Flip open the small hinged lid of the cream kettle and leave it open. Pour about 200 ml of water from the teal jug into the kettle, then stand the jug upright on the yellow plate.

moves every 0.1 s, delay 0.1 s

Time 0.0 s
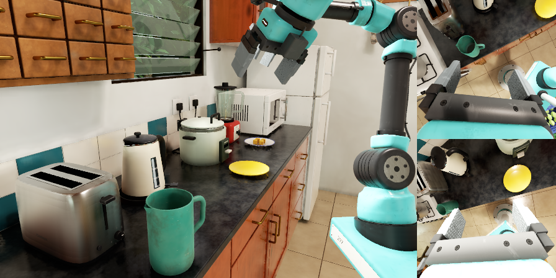C516 R546500522455589504558526577094 L525507390463581545588516545094

hold
R497502499 L499503502501500500500
R492505497501501500496 L498507507502501500497
R483509493502502500500 L496514514503502500500
R475514490503503500495 L493521521506502501497
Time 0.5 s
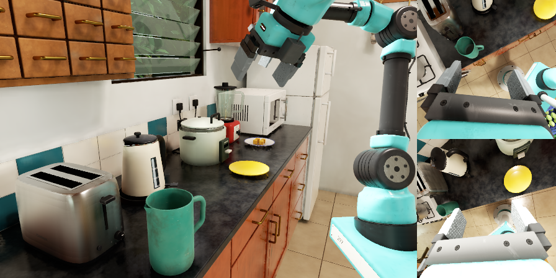C516 R543501521456589505559525577090 L524509392463580547589515544091

R468519487504503500500 L491528527507502501500
R463522483504503501496 L490532531508502501500
R459524482504503502500 L490535533509501501500
R458525481505503501495 L489536534509500501495
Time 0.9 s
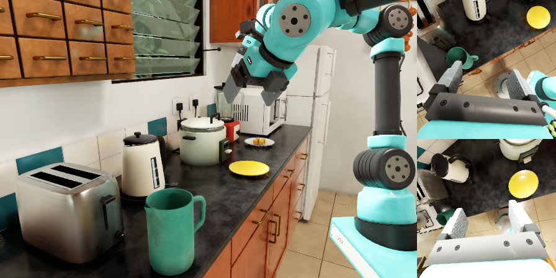C516 R529510514455589512562521575081 L520522404464574557590511543088

R458524480505503501500 L489536535508499501500
R457524480504502502496 L489536535508498501497
R459523481504502502500 L490534534507497501500
R459523481504502501496 L489534534506497501497
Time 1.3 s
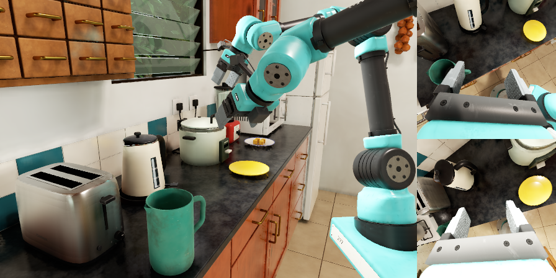C516 R510520506454587520565517574072 L515537419461566564588507546080

R458523480504502501500 L488534536505496500500
R457522481505503501495 L488533536505496500500
R456523481505503501500 L487532537504495501500
R457522481504502501496 L486531536504494501495
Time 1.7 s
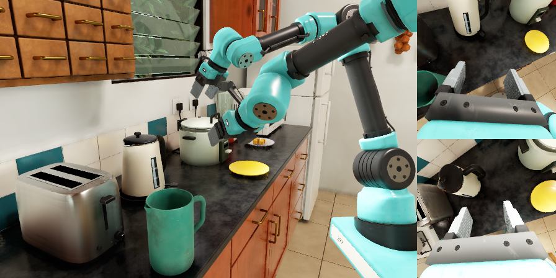C516 R491530498455585528568512572063 L510552435457561566585504552077

R457521483504503500500 L486530538504494500500
R456520484505503500496 L485529538503495500497
R455519485505503501500 L484527539503495500500
R453518486506503501495 L483525539503494500497
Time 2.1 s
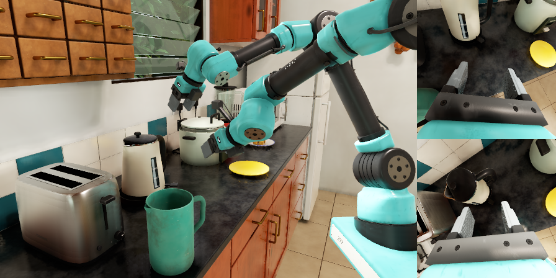C516 R472539490456583536571507570056 L504565451451558565581502559069

R452516489506504501500 L482523541503494501500
R451514492506504502497 L481521541503494501497
R453512495506503502500 L478520541504493501500
R460510497505502502500 L477518542505493501500
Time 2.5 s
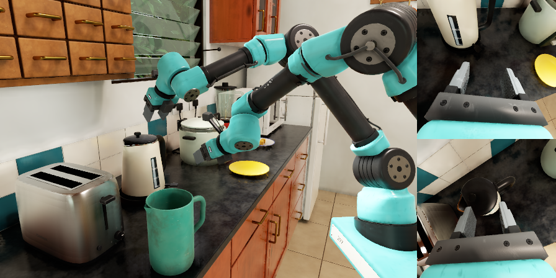C516 R451546486457578545575502566048 L496576469444554563575499567063

R470506499504501502500 L476515542505493502500
R480504500503501501500 L474513541505493503495
R488501500502501501500 L472510541505493504500
R495500500501500501500 L470508541506492504497
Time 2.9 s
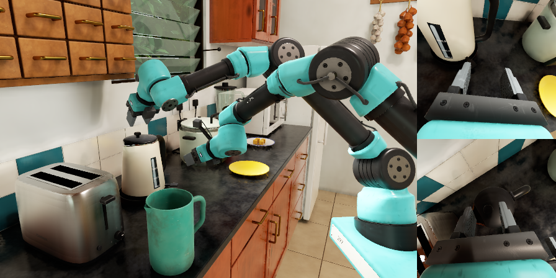C516 R439549486457575550576500565048 L485583487436548560567497574058

L468505539507491505500
L466504539507491507500
L468502534507491508500
L471500528507491508497
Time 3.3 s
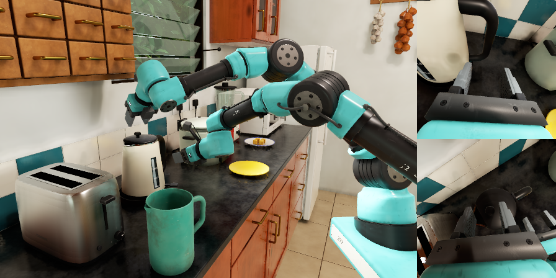C516 R438549486457574551576500565048 L471587504425537555557494582055

L477498519505493507500
L484498512504495505500
L491498506502497503500
hold
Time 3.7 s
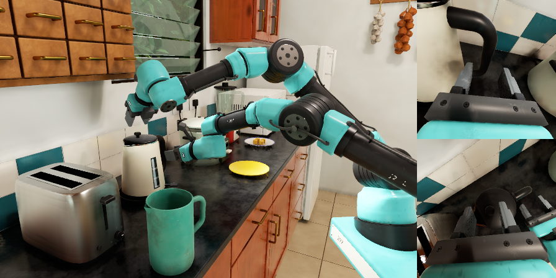C516 R438549486456574551576500565048 L463587511417527549550493587052

hold
hold
R498504503500500500497 L497500502
R497508505500499500500 L493501504501499500497
R495514508 L487502505500498500500
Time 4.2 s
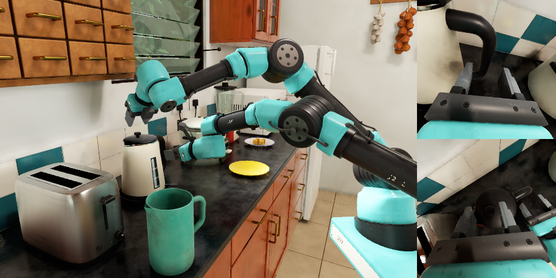C516 R438549486456574551576500565045 L462586512417526549549494587052

R495517508500499500495 L483501506500498500497
R496519506 L482503507
R498516503500499500500 L484503509500500500497
R499512502 L485504508
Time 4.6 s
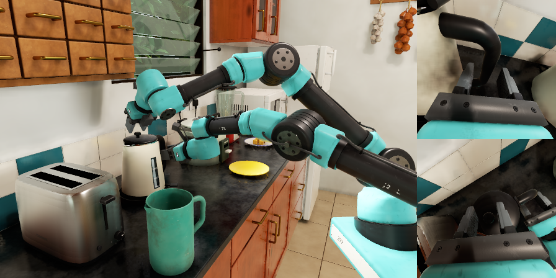C516 R436556489456574550575500566040 L455588515416526547547493588048

R500508501 L487503507
L492501505
L495500502
L497500501
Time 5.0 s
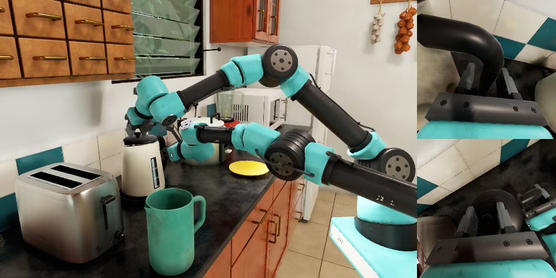C516 R436560490456575550575500567040 L450589518416526547547493588045

hold
hold
R500500500500500500461 L500500501501500500460
L500500501501500500460
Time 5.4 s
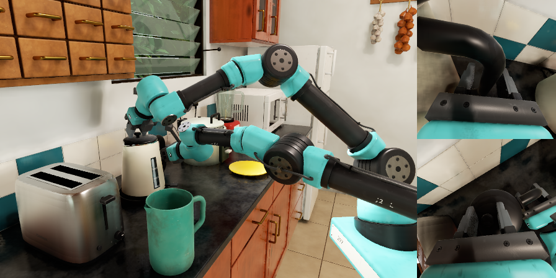C516 R436560490456575550575500567040 L449589518416526547547493588045

L501500500500500500460
hold
hold
hold
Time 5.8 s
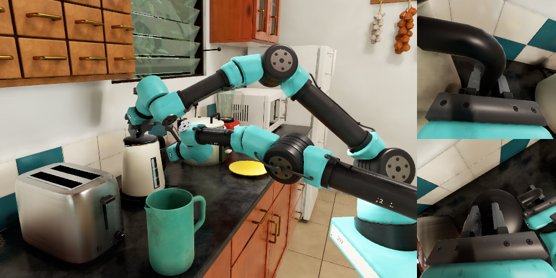C516 R436560490456575550575500566023 L449589518416526547547494588023

hold
hold
R500497500496500502500 L500501501
R501494501492500505500 L500502501
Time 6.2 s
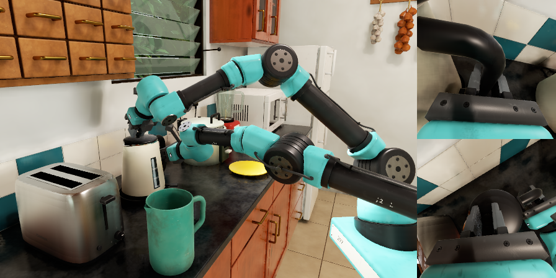C516 R436560490456575550575500566023 L449589518415526547547494588023

R501492502489500506500 L500503501
R502492502490500505500 L500504501
R502493502491500505500
R502493503491500505500
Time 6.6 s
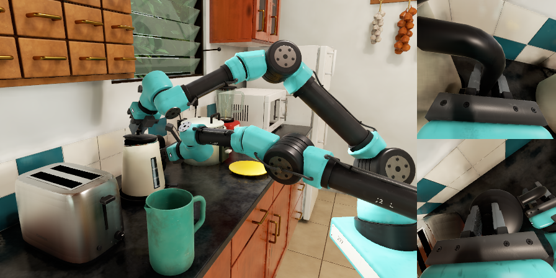C516 R436557491450577539574515565023 L449589518415526547547494588023

R502493503490500505500
R502493503491500504500
R501496501495500502500
hold
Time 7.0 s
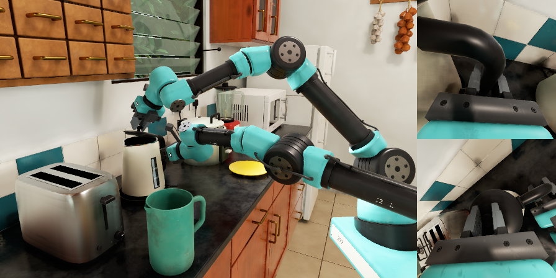C516 R437555492443578527572531562023 L449589518415526547547494588023

hold
R500498500500500500508 L500504501501500500512
hold
hold
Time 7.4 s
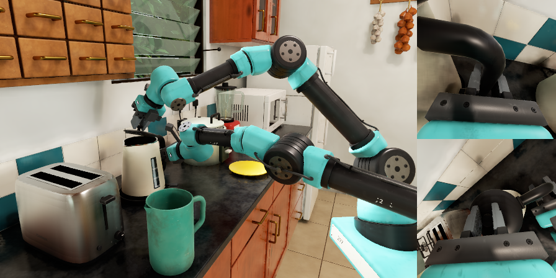C516 R437554492443578526572532561024 L449589518415526547547494588027

L499499500501500500500
L500499500501500500505
L500499499
L500499500500500500505
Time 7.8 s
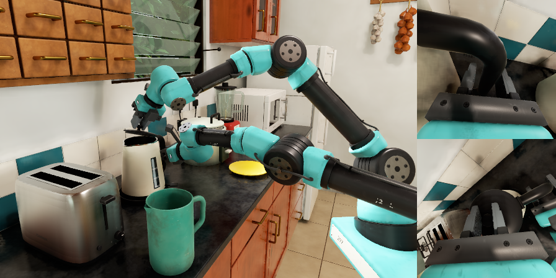C516 R437554492443578526572532562024 L449590518416526547547493588040

R500498500499501502500 L501498499
R501497502497502504500 L503498498500500500503
R503495504495504506500 L507496496
R504493506492506508500 L511497494
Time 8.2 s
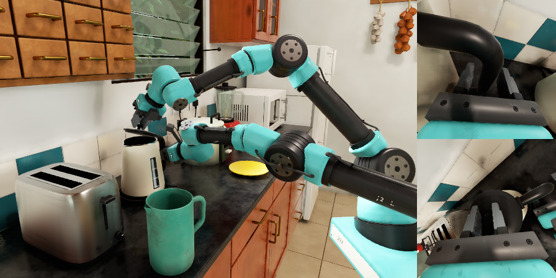C516 R437553493440576525572537559024 L450589517416526547547493588048

R505492509490508510500 L517496492499500499500
R505492510490509511500 L522496491
R505493511490510511500 L529495492
R506494511489510510500 L537496495500499500503
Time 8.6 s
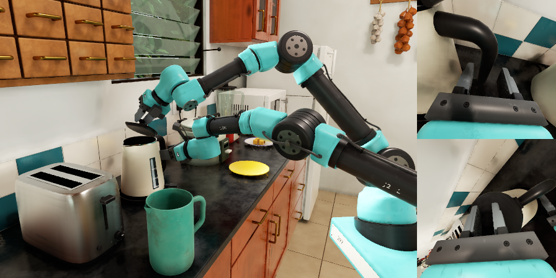C516 R439550496431569522570556544024 L458587514416526547547493588048

R506495512488510509500 L545496498
R506496512488510508500 L551498500
R507497513488510508500 L552499501500500500500
R507498512488510507500 L552500501
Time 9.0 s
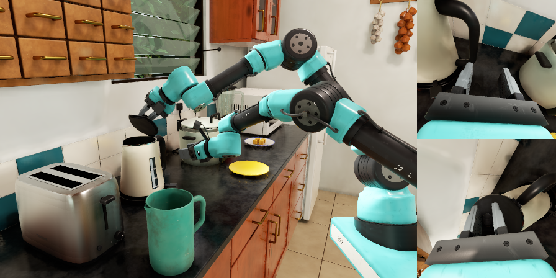C516 R442548501425563521566572522024 L478586513416526547547493588051

R507499513487510506500 L550500501
R506500513486511506500 L547500501
R506500513487510505500 L535500500
R506501511488509504500 L523501500
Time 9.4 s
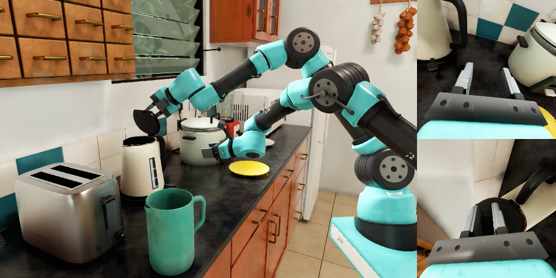C516 R445547506422559520560580497024 L500585514416526548548493588051

R505501509490507503500 L511500500
R503501506493505502500
R502500503
hold
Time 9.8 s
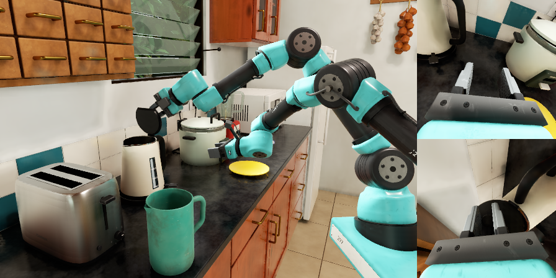C516 R447548509421558520555581482024 L504585513416526547547493588051

hold
R500499501500500500510 L501499494499501499500
R500499501500500500506 L502496487498502499503
L503493478497504498500
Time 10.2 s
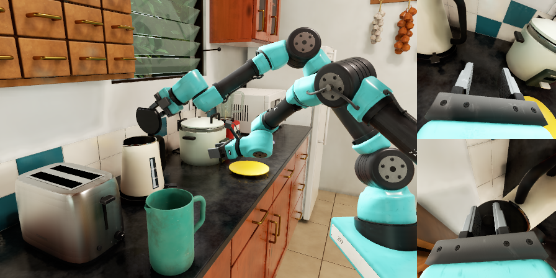C516 R447547509421558520555581482030 L504585512416527548548494588051

R500501499500500499508 L505490469497506498504
R501500500 L506486460496508497500
R502499502500500500510 L508483456494509496503
R505496504500501500500 L507480453494509496500
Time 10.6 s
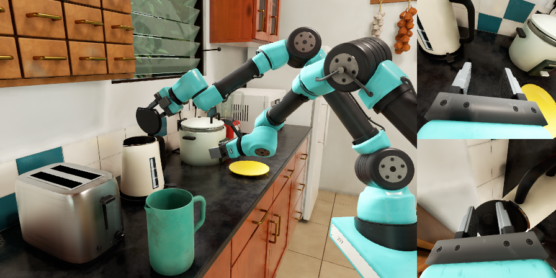C516 R447547509421559520556581482042 L506580497423533554556497582060

R509493507499502500500 L507479454495509496503
R514491509499506499500 L507477454495510496500
R518491512500511498504 L508476456494510497504
R521493509500516496500 L507475455495509497500
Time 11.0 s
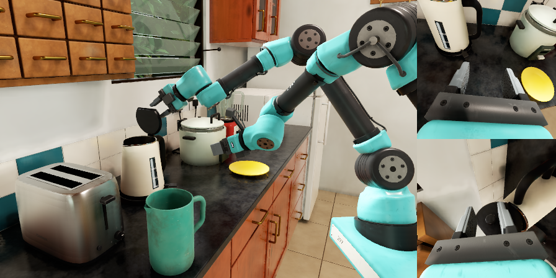C516 R452544513423559524555580477047 L510570477433542562568499574067

R524496507500521494503 L506474456495509497503
R525500502501525493500 L506473457494509497500
R527503498501527491500 L506471457494509497504
R526506494501527490500 L506472459494508497500
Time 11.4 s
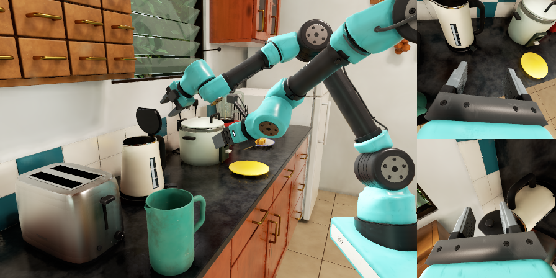C516 R463543515441565547551576460050 L513558457444550566577502563074

R526508490500527490505 L506472458494507498503
R527509486500527490500 L506470458493506498500
R527509483500527489500 L507469458493505498503
R525512479499527489500 L506470458493505498500
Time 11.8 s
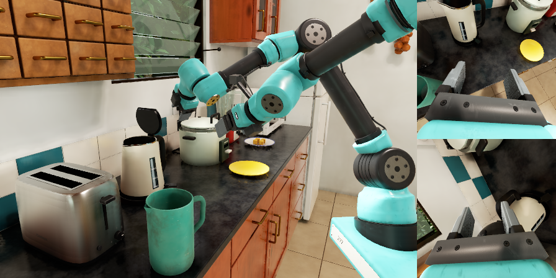C516 R475546510474572565542569441055 L516545439453558567584505554080

R524513475497527489504 L506469459492505498504
R523513472496526489500 L506469460492503498500
R523514469495527489500 L507468459492503498503
R520514467493527490500 L507468460491502498500
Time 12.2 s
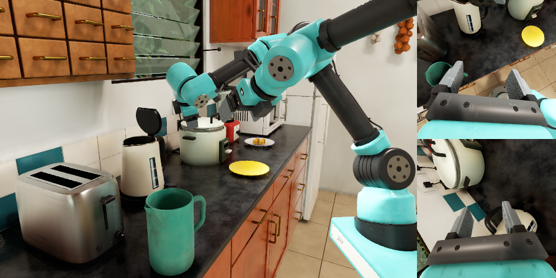C516 R485552499511576564525560424059 L519531421459567562587509548087

R518514465492526491505 L508467459491501499503
R515513462490525492500 L508467460491501499500
R512513460489525493500 L507469460491500498503
R509512459488525494500 L507472464492500498500
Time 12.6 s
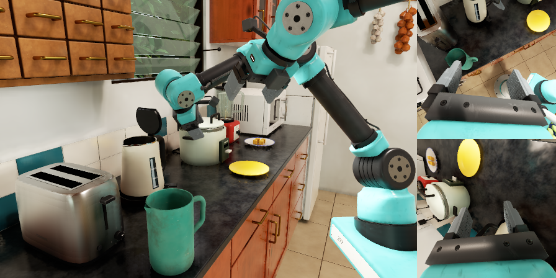C516 R492557484542580543500547412064 L522517403462575553588513545093

R507510458486525495505 L507476470493499499500
R503509457485525495500 L504483479495499499500
R500507456485525496500 L503489487496500499500
R496506454485525497500 L501495493
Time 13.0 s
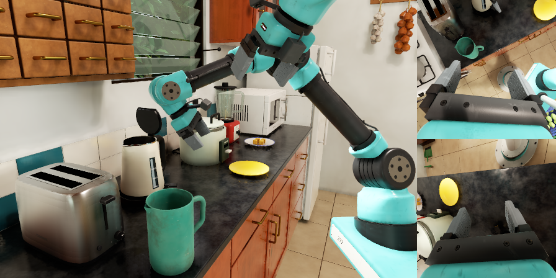C516 R495562466558581508469530410069 L524508391463581546588515545093

R493503455485525497504
R489502453485525497500 L499500500
R486498454485524498503
R483497452485525498500
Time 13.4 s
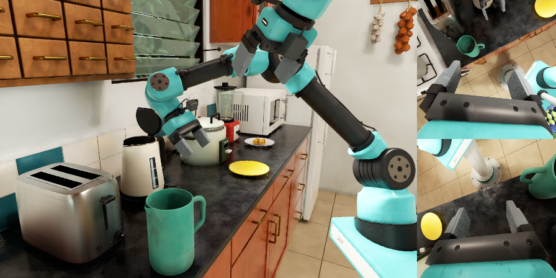C516 R491563446556577469439513422076 L525507390463581545588516544093

R481496452485525498500
R477493451486526498500
R476492453487526498504
R477492458488523497500
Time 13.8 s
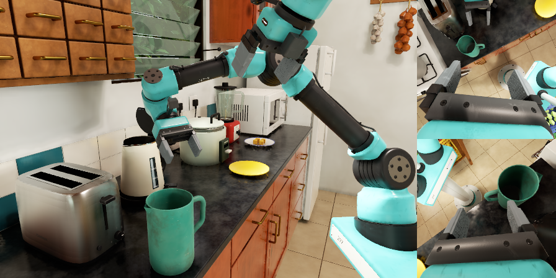C516 R483560426541565436415502448080 L525507390463581545588516544093

R479492464489520497500
R484494474492515498500
R489496484495510498500
R494499493
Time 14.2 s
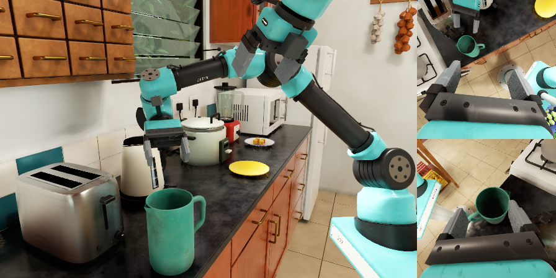C516 R475557412524554420404500471080 L525507390463581545588516544093

R498500498499502500500
hold
hold
R503504503499498500497
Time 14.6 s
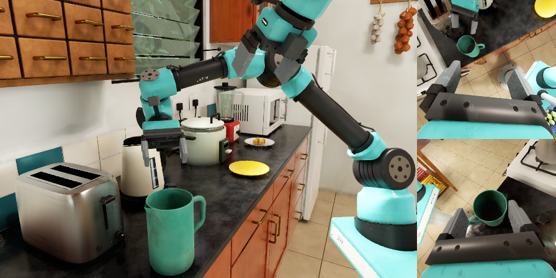C516 R474557411522553418403500474080 L525507390463581545588516544093

R506510507498496500487
R511517513496493499500
R516524517494491499482
R520531520492488498500
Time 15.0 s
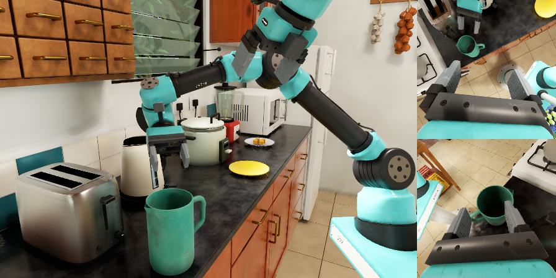C516 R478562415529549418406499466063 L525507390463581545588516544093

R523536519490486498487
R522538513490486497500
R520538506490487497497
R515534497491489497500
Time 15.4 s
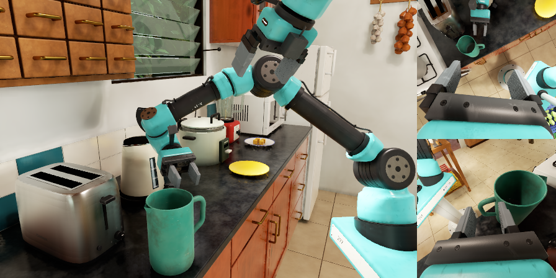C516 R488578422547536419414496449042 L525507390463581545588516544093

R511528492493490498500
R506521491495493498500
R503513492497496499500
R501506495
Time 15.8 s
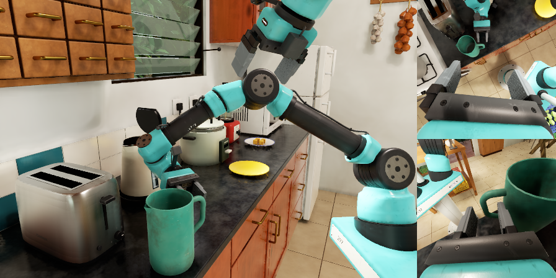C516 R492589419557526422421493439042 L525507390463581545588516544093

hold
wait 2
R502501498
R504502495500500500497
R507504492
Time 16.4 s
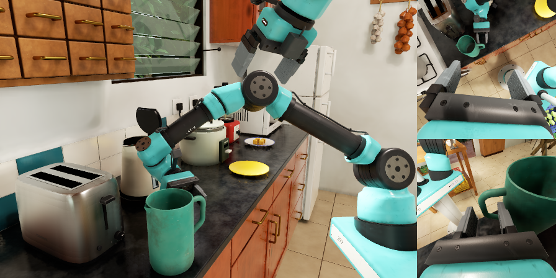C516 R492590417558526423421493439042 L525507390463581545588516544093

R510506489500500500496
R511506487
R511506487
R508505491
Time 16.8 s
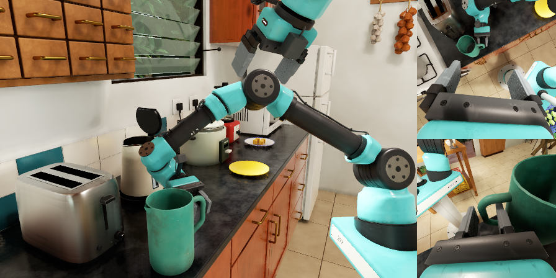C516 R496593413558526423421493438037 L525507390463581545588516544093

R505503494
R502501497
hold
hold
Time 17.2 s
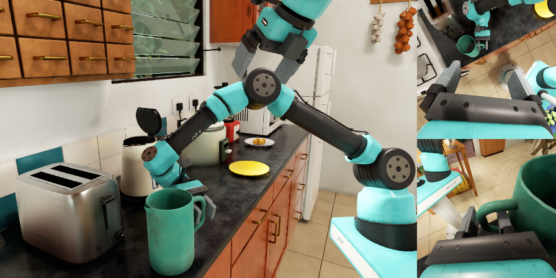C516 R498594410558526423421493439037 L525507390463581545588516544093

R500500500500500500463
hold
hold
hold
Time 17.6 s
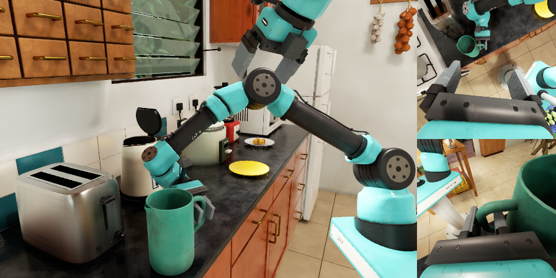C516 R498594410558526423421493439022 L525507390463581545588516544093

R500500500
hold
hold
hold
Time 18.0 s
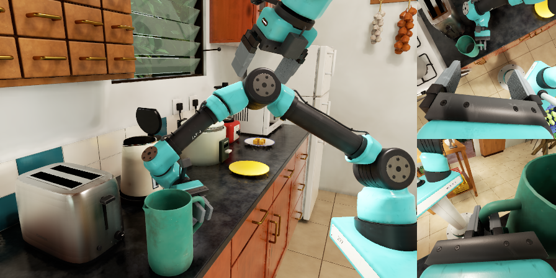C516 R499594410558526423421493439014 L525507390463581545588516544093

R500497500
R500493500
R499487501500501500500
R499482502500503500500
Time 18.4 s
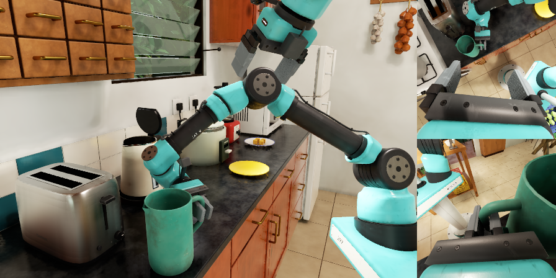C516 R499593410558526423421494438014 L525507390463581545588516544093

R498477505500507499500
R497475507501510498500
R496474510502513497500
R496475511502515496500
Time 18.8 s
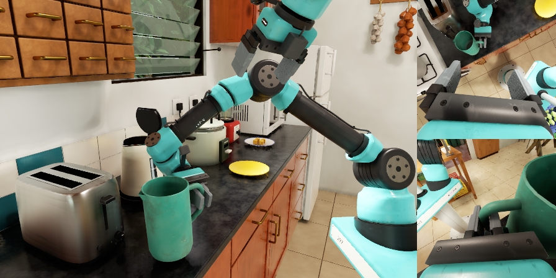C516 R498584412552526418416499446014 L525507390463581545588516544093

R495475512502517495500
R494476512502517494500
R494476512501517494500
R493477511501516495500
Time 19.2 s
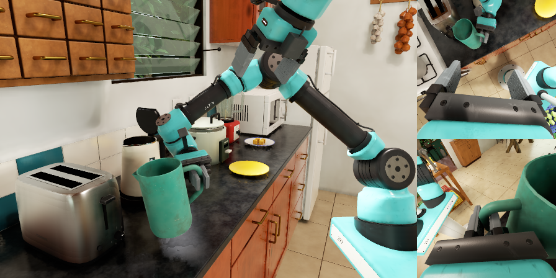C516 R496574417533526409405510469014 L525507390463581545588516544093

R492478512501516494500
R490479512500517494500
R489479512499517494500
R488479512499516494500
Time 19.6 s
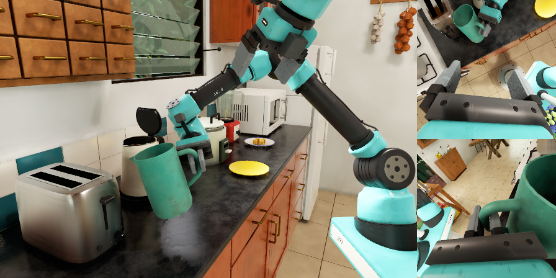C516 R492565422511525404402521494014 L525507390463581545588516544093

R487481512499516494500
R486481512499517494500
R485482512498517493500
R484482513498516493500
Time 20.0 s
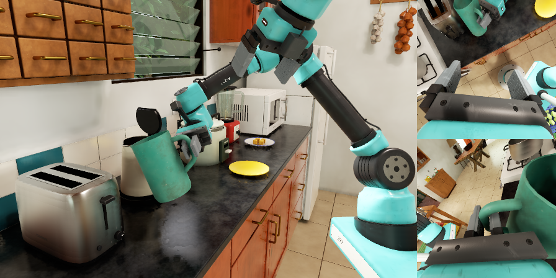C516 R487556427489524403407532518014 L525507390463581545588516544093

R483483514498516494500
R483483514497517494500
R483484514496517493500
R483484514496516494500
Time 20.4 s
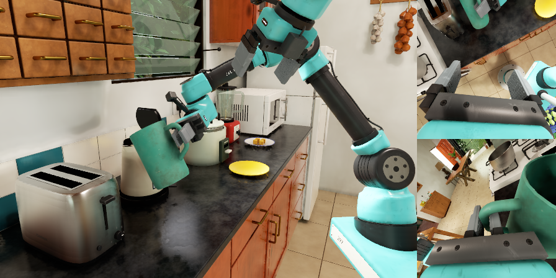C516 R479549433468522408419544539014 L525507390463581545588516544093

R482483514495516494500
R482484514495516494500
R484486513496514495500
R487488512496512496500
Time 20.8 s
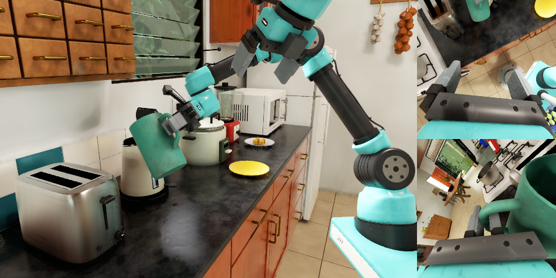C516 R472543439449520416436555553014 L525507390463581545588516544093

R491492509497509497500
R494495506498506498500
R497497503
hold
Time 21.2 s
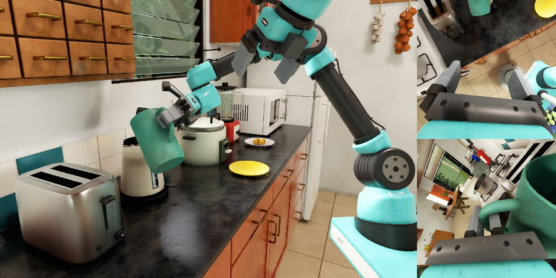C516 R467539443439519423447562558014 L525507390463581545588516544093

R500499500501500500500
hold
hold
R498497502499500499500
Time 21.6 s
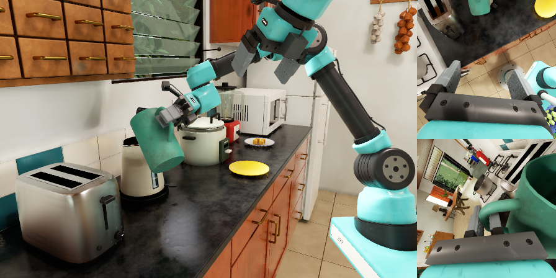C516 R467539443438520424448562559014 L525507390463581545588516544093

R495494505497500497500
R491491510494500495500
R488489514492499493500
R486488516491499492500
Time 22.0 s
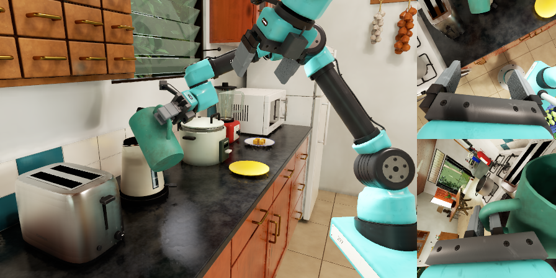C516 R465537446439519423451568555014 L525507390463581545588516544093

R485487517490500492500
R487488515490501492500
R489490512491500492500
R492491509493500494500
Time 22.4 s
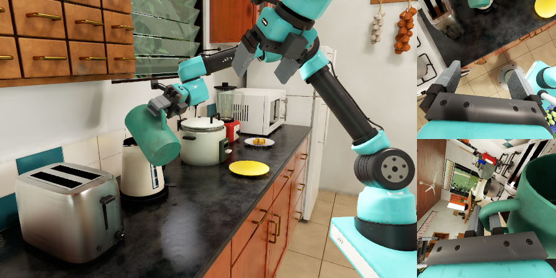C516 R459532453442515420461581543014 L525507390463581545588516544093

R494493506495500496500
R496494505496500496500
R497496504496500496500
R497495504496501497500
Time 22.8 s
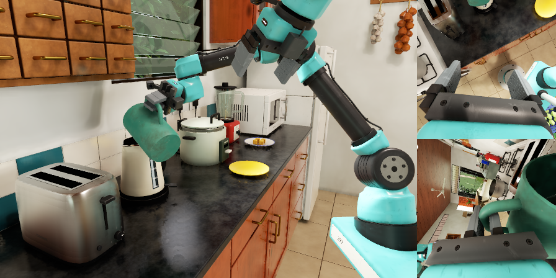C516 R456529456444512418468588535014 L525507390463581545588516544093

R496496504496500497500
R497496504496500497500
R496496504496500497500
R497495504497500497500
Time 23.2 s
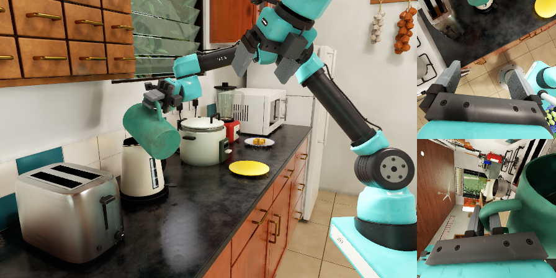C516 R455528457444510418473591530014 L525507390463581545588516544093

R496496504497500497500
R496496503496500497500
R496496504496500497500
R497496504496500497500
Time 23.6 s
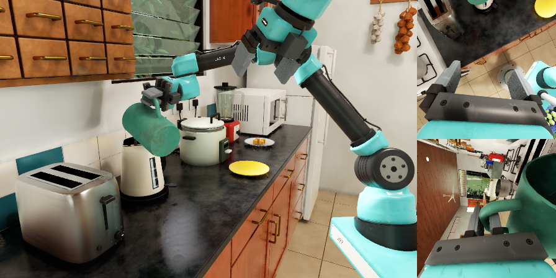C516 R453526459444508417477594525014 L525507390463581545588516544093

R497497504496500496500
R496497504496500497500
R497497504497500498500
R498498503
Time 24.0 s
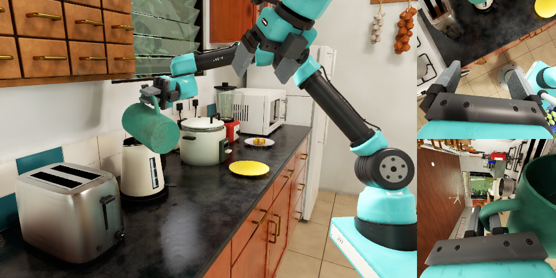C516 R451525461445506417482596519014 L525507390463581545588516544093

R499498501499501499500
hold
R500499500
hold
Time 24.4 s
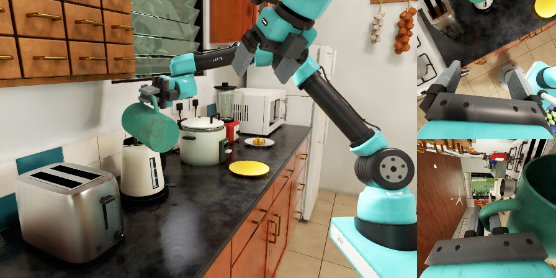C516 R451524462444505417483597517014 L525507390463581545588516544093

hold
hold
hold
hold
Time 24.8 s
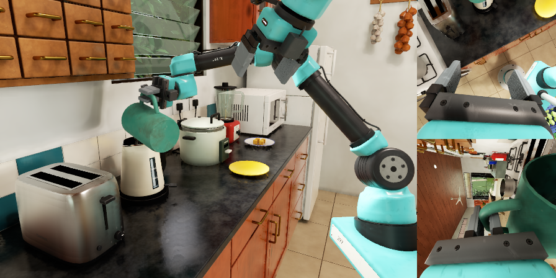C516 R451524462444505417483597517014 L525507390463581545588516544093

hold
hold
R501500499501500501500
R504502496504500503500
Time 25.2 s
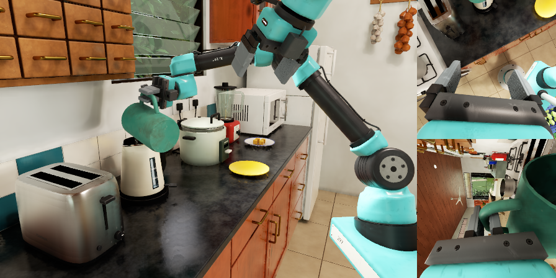C516 R451524462444505417483597517014 L525507390463581545588516544093

R507505492506500505500
R510508489509500508500
R512510487512499510500
R513511486513499511500
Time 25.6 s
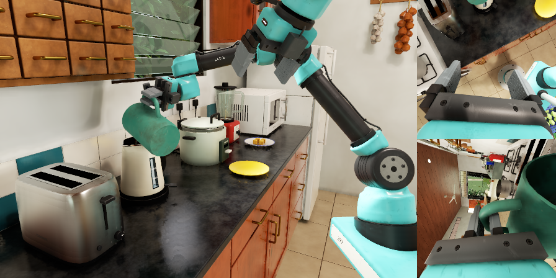C516 R453527459443508418476593526014 L525507390463581545588516544093

R513512485513500511500
R515513484513500512500
R516513482513500512500
R517513481512500510500
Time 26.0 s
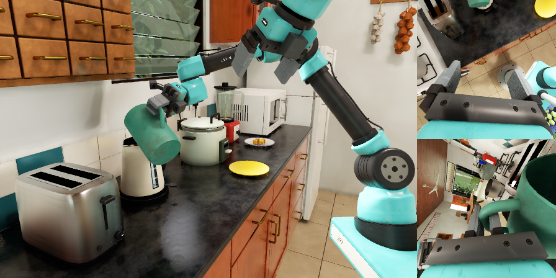C516 R459532452442515420460580544014 L525507390463581545588516544093

R517513481511500509500
R514510486508500508500
R509507491506499505500
R504504496
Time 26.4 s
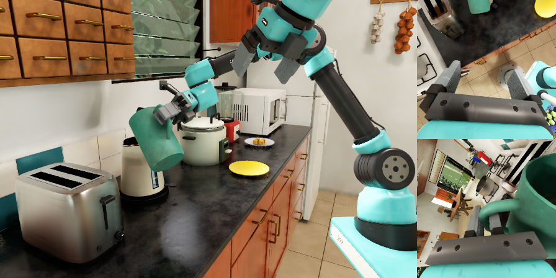C516 R466538444439519423449565556014 L525507390463581545588516544093

hold
hold
R500499500
R500499500501500501500
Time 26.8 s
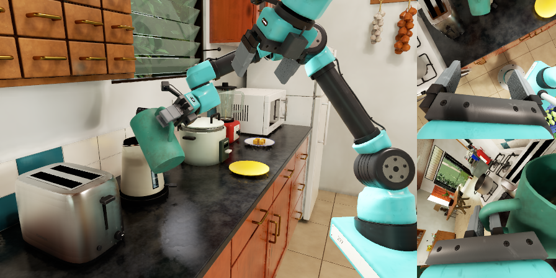C516 R467539443439520423448563557014 L525507390463581545588516544093

R503499500
R508500501501500501500
R516501504502500502500
R526503507504500503500
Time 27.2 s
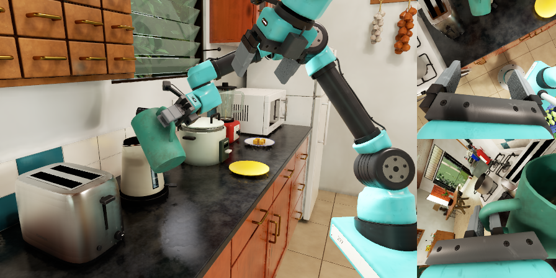C516 R469539443439520423447562558014 L525507390463581545588516544093

R535505510505500504500
R542507513505499505500
R546509516505499506500
R546511519506500506500
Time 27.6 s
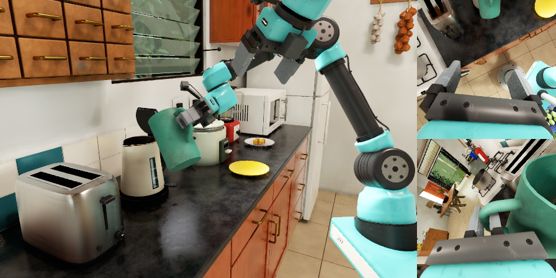C516 R483541447438521425444555562014 L525507390463581545588516544093

R546512521506500505500
R544513523506500505500
R541515526507500506500
R540516528507501506500
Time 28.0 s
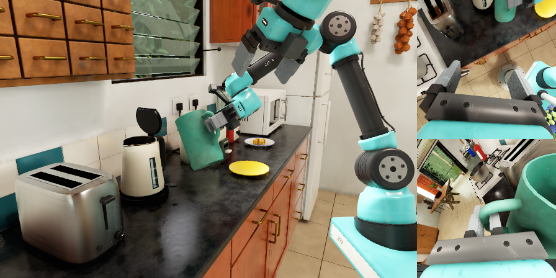C516 R503546456436523427440545566014 L525507390463581545588516544093

R540516529507501505500
R538515531507501505500
R537516533506501506500
R536516534506502506500
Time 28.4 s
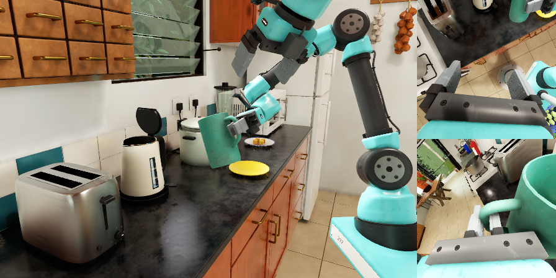C516 R521553469432525431438533572014 L525507390463581545588516544093

R535517535507503506500
R532516535507503505500
R531517538507503505500
R530517539507503505500
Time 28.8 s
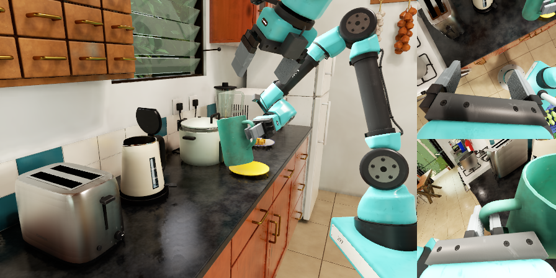C516 R536560484428525436439521577014 L525507390463581545588516544093

R527518540507503505500
R524519542507504505500
R520521543507504504500
R516522544507503504500
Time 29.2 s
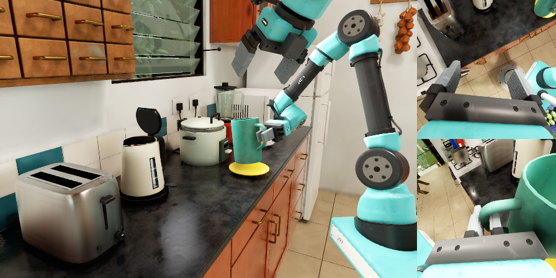C516 R549568501423526442442509581014 L525507390463581545588516544093

R512522542506501504500
R509521539506501504500
R505518532505500504500
R502514522504500503500
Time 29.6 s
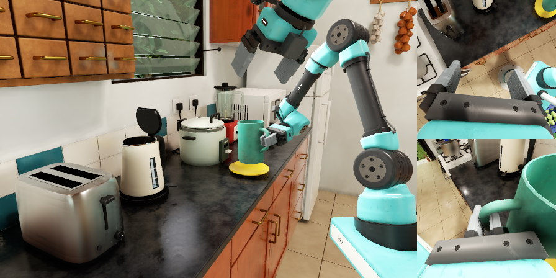C516 R555577518420526447445499583014 L525507390463581545588516544093

R500509513
R500503506502500501500
hold
hold
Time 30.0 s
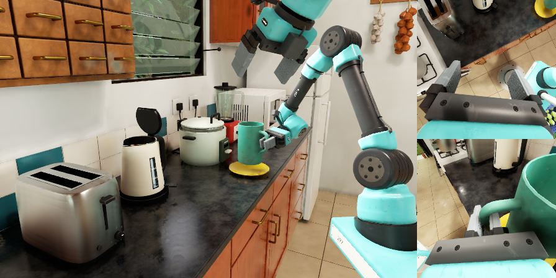C516 R555582525419526448445494583014 L525507390463581545588516544093

R500504500
R500508500
R500514500
R500518500
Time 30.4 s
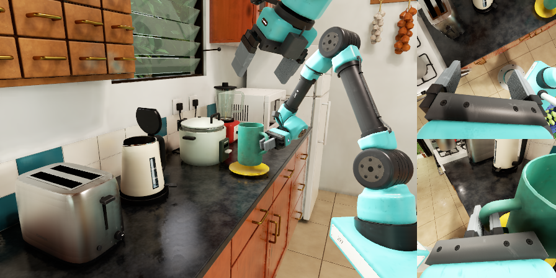C516 R555583525419526448444494583014 L525507390463581545588516544093

R500518500
R500515500
R500511501
R500507501
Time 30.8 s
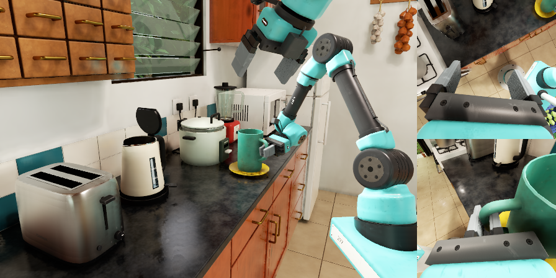C516 R555591525419526447444494583014 L525507390463581545588516544093

R500505500
R500504500
hold
hold
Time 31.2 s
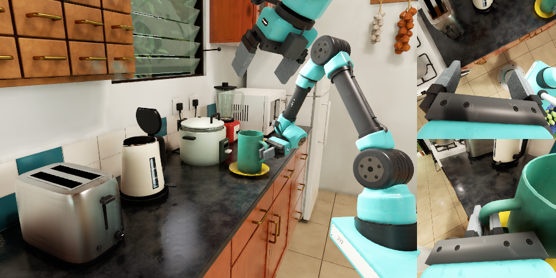C516 R555593525419526448445492583014 L525507390463581545588516544093

hold
hold
R500504500499500499510
R500503500
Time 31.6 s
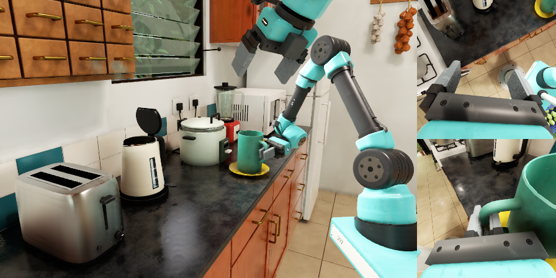C516 R555593525419526448444492583014 L525507390463581545588516544093

R500501500499500500508
R500498500
R500498500500500500510
R502497501
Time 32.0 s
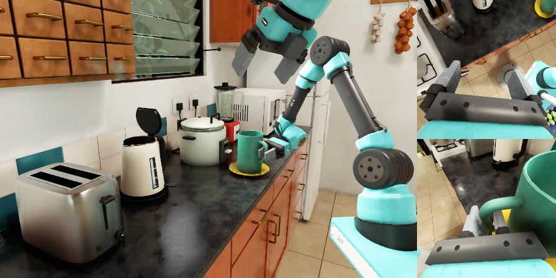C516 R555593525419526448445493583025 L525507390463581545588516544093

R504496503500500500506
R509494506
R514491509500500500506
R518488511
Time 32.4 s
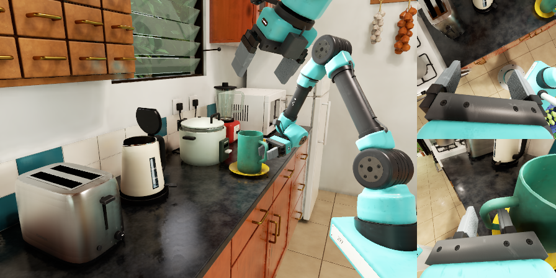C516 R557591526419526448444493583040 L525507390463581545588516544093

R519486512500500500513
R517485511
R515483510500500501520
R514483509
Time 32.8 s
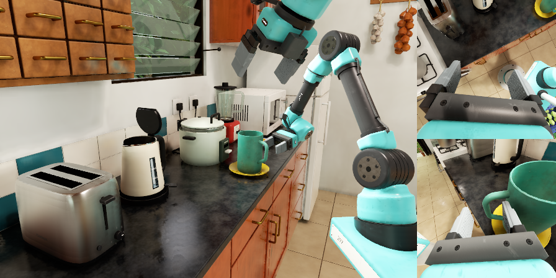C516 R565585531419526448445493583059 L525507390463581545588516544093

R512483509500500500521
R512483508
R511484507500500500511
R508489505
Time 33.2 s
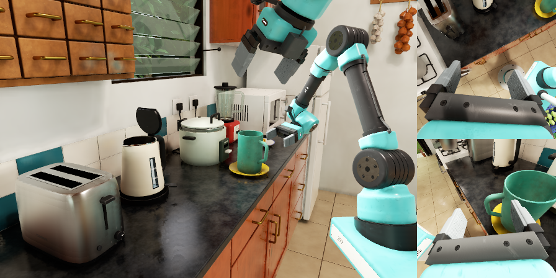C516 R571578535419526448445493583089 L525507390463581545588516544093

R505492503
R502496502
hold
hold
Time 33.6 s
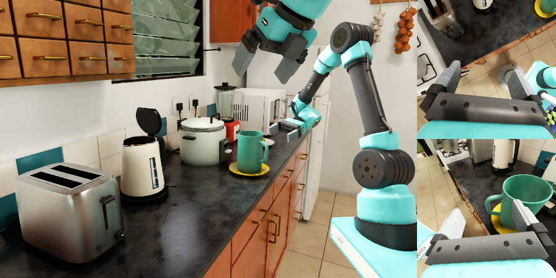C516 R574574537419526448445492583094 L525507390463581545588516544093

hold
hold
hold
hold
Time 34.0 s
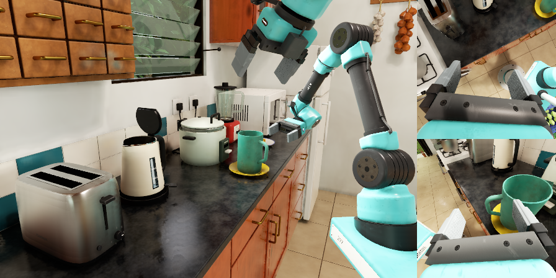C516 R574574537419526448445492583094 L525507390463581545588516544093

hold
hold
hold
hold
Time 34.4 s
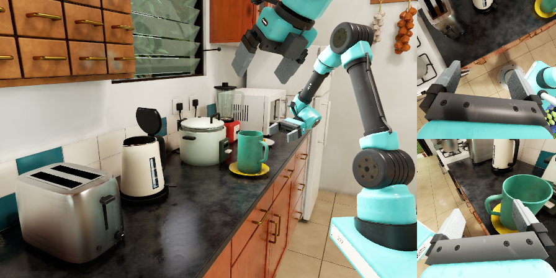C516 R574574537419526448445492583094 L525507390463581545588516544093

hold
hold
hold
hold
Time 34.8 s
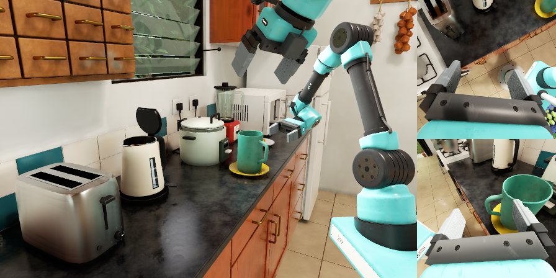C516 R574574537419526448445492583094 L525507390463581545588516544093

hold
hold
hold
hold
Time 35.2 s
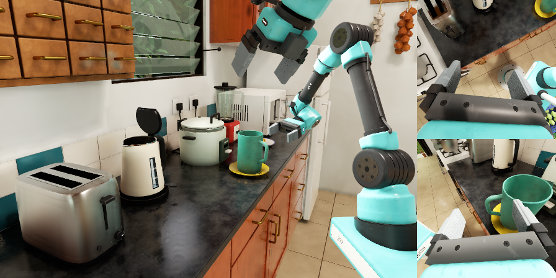C516 R574574537419526448445492583094 L525507390463581545588516544093

done
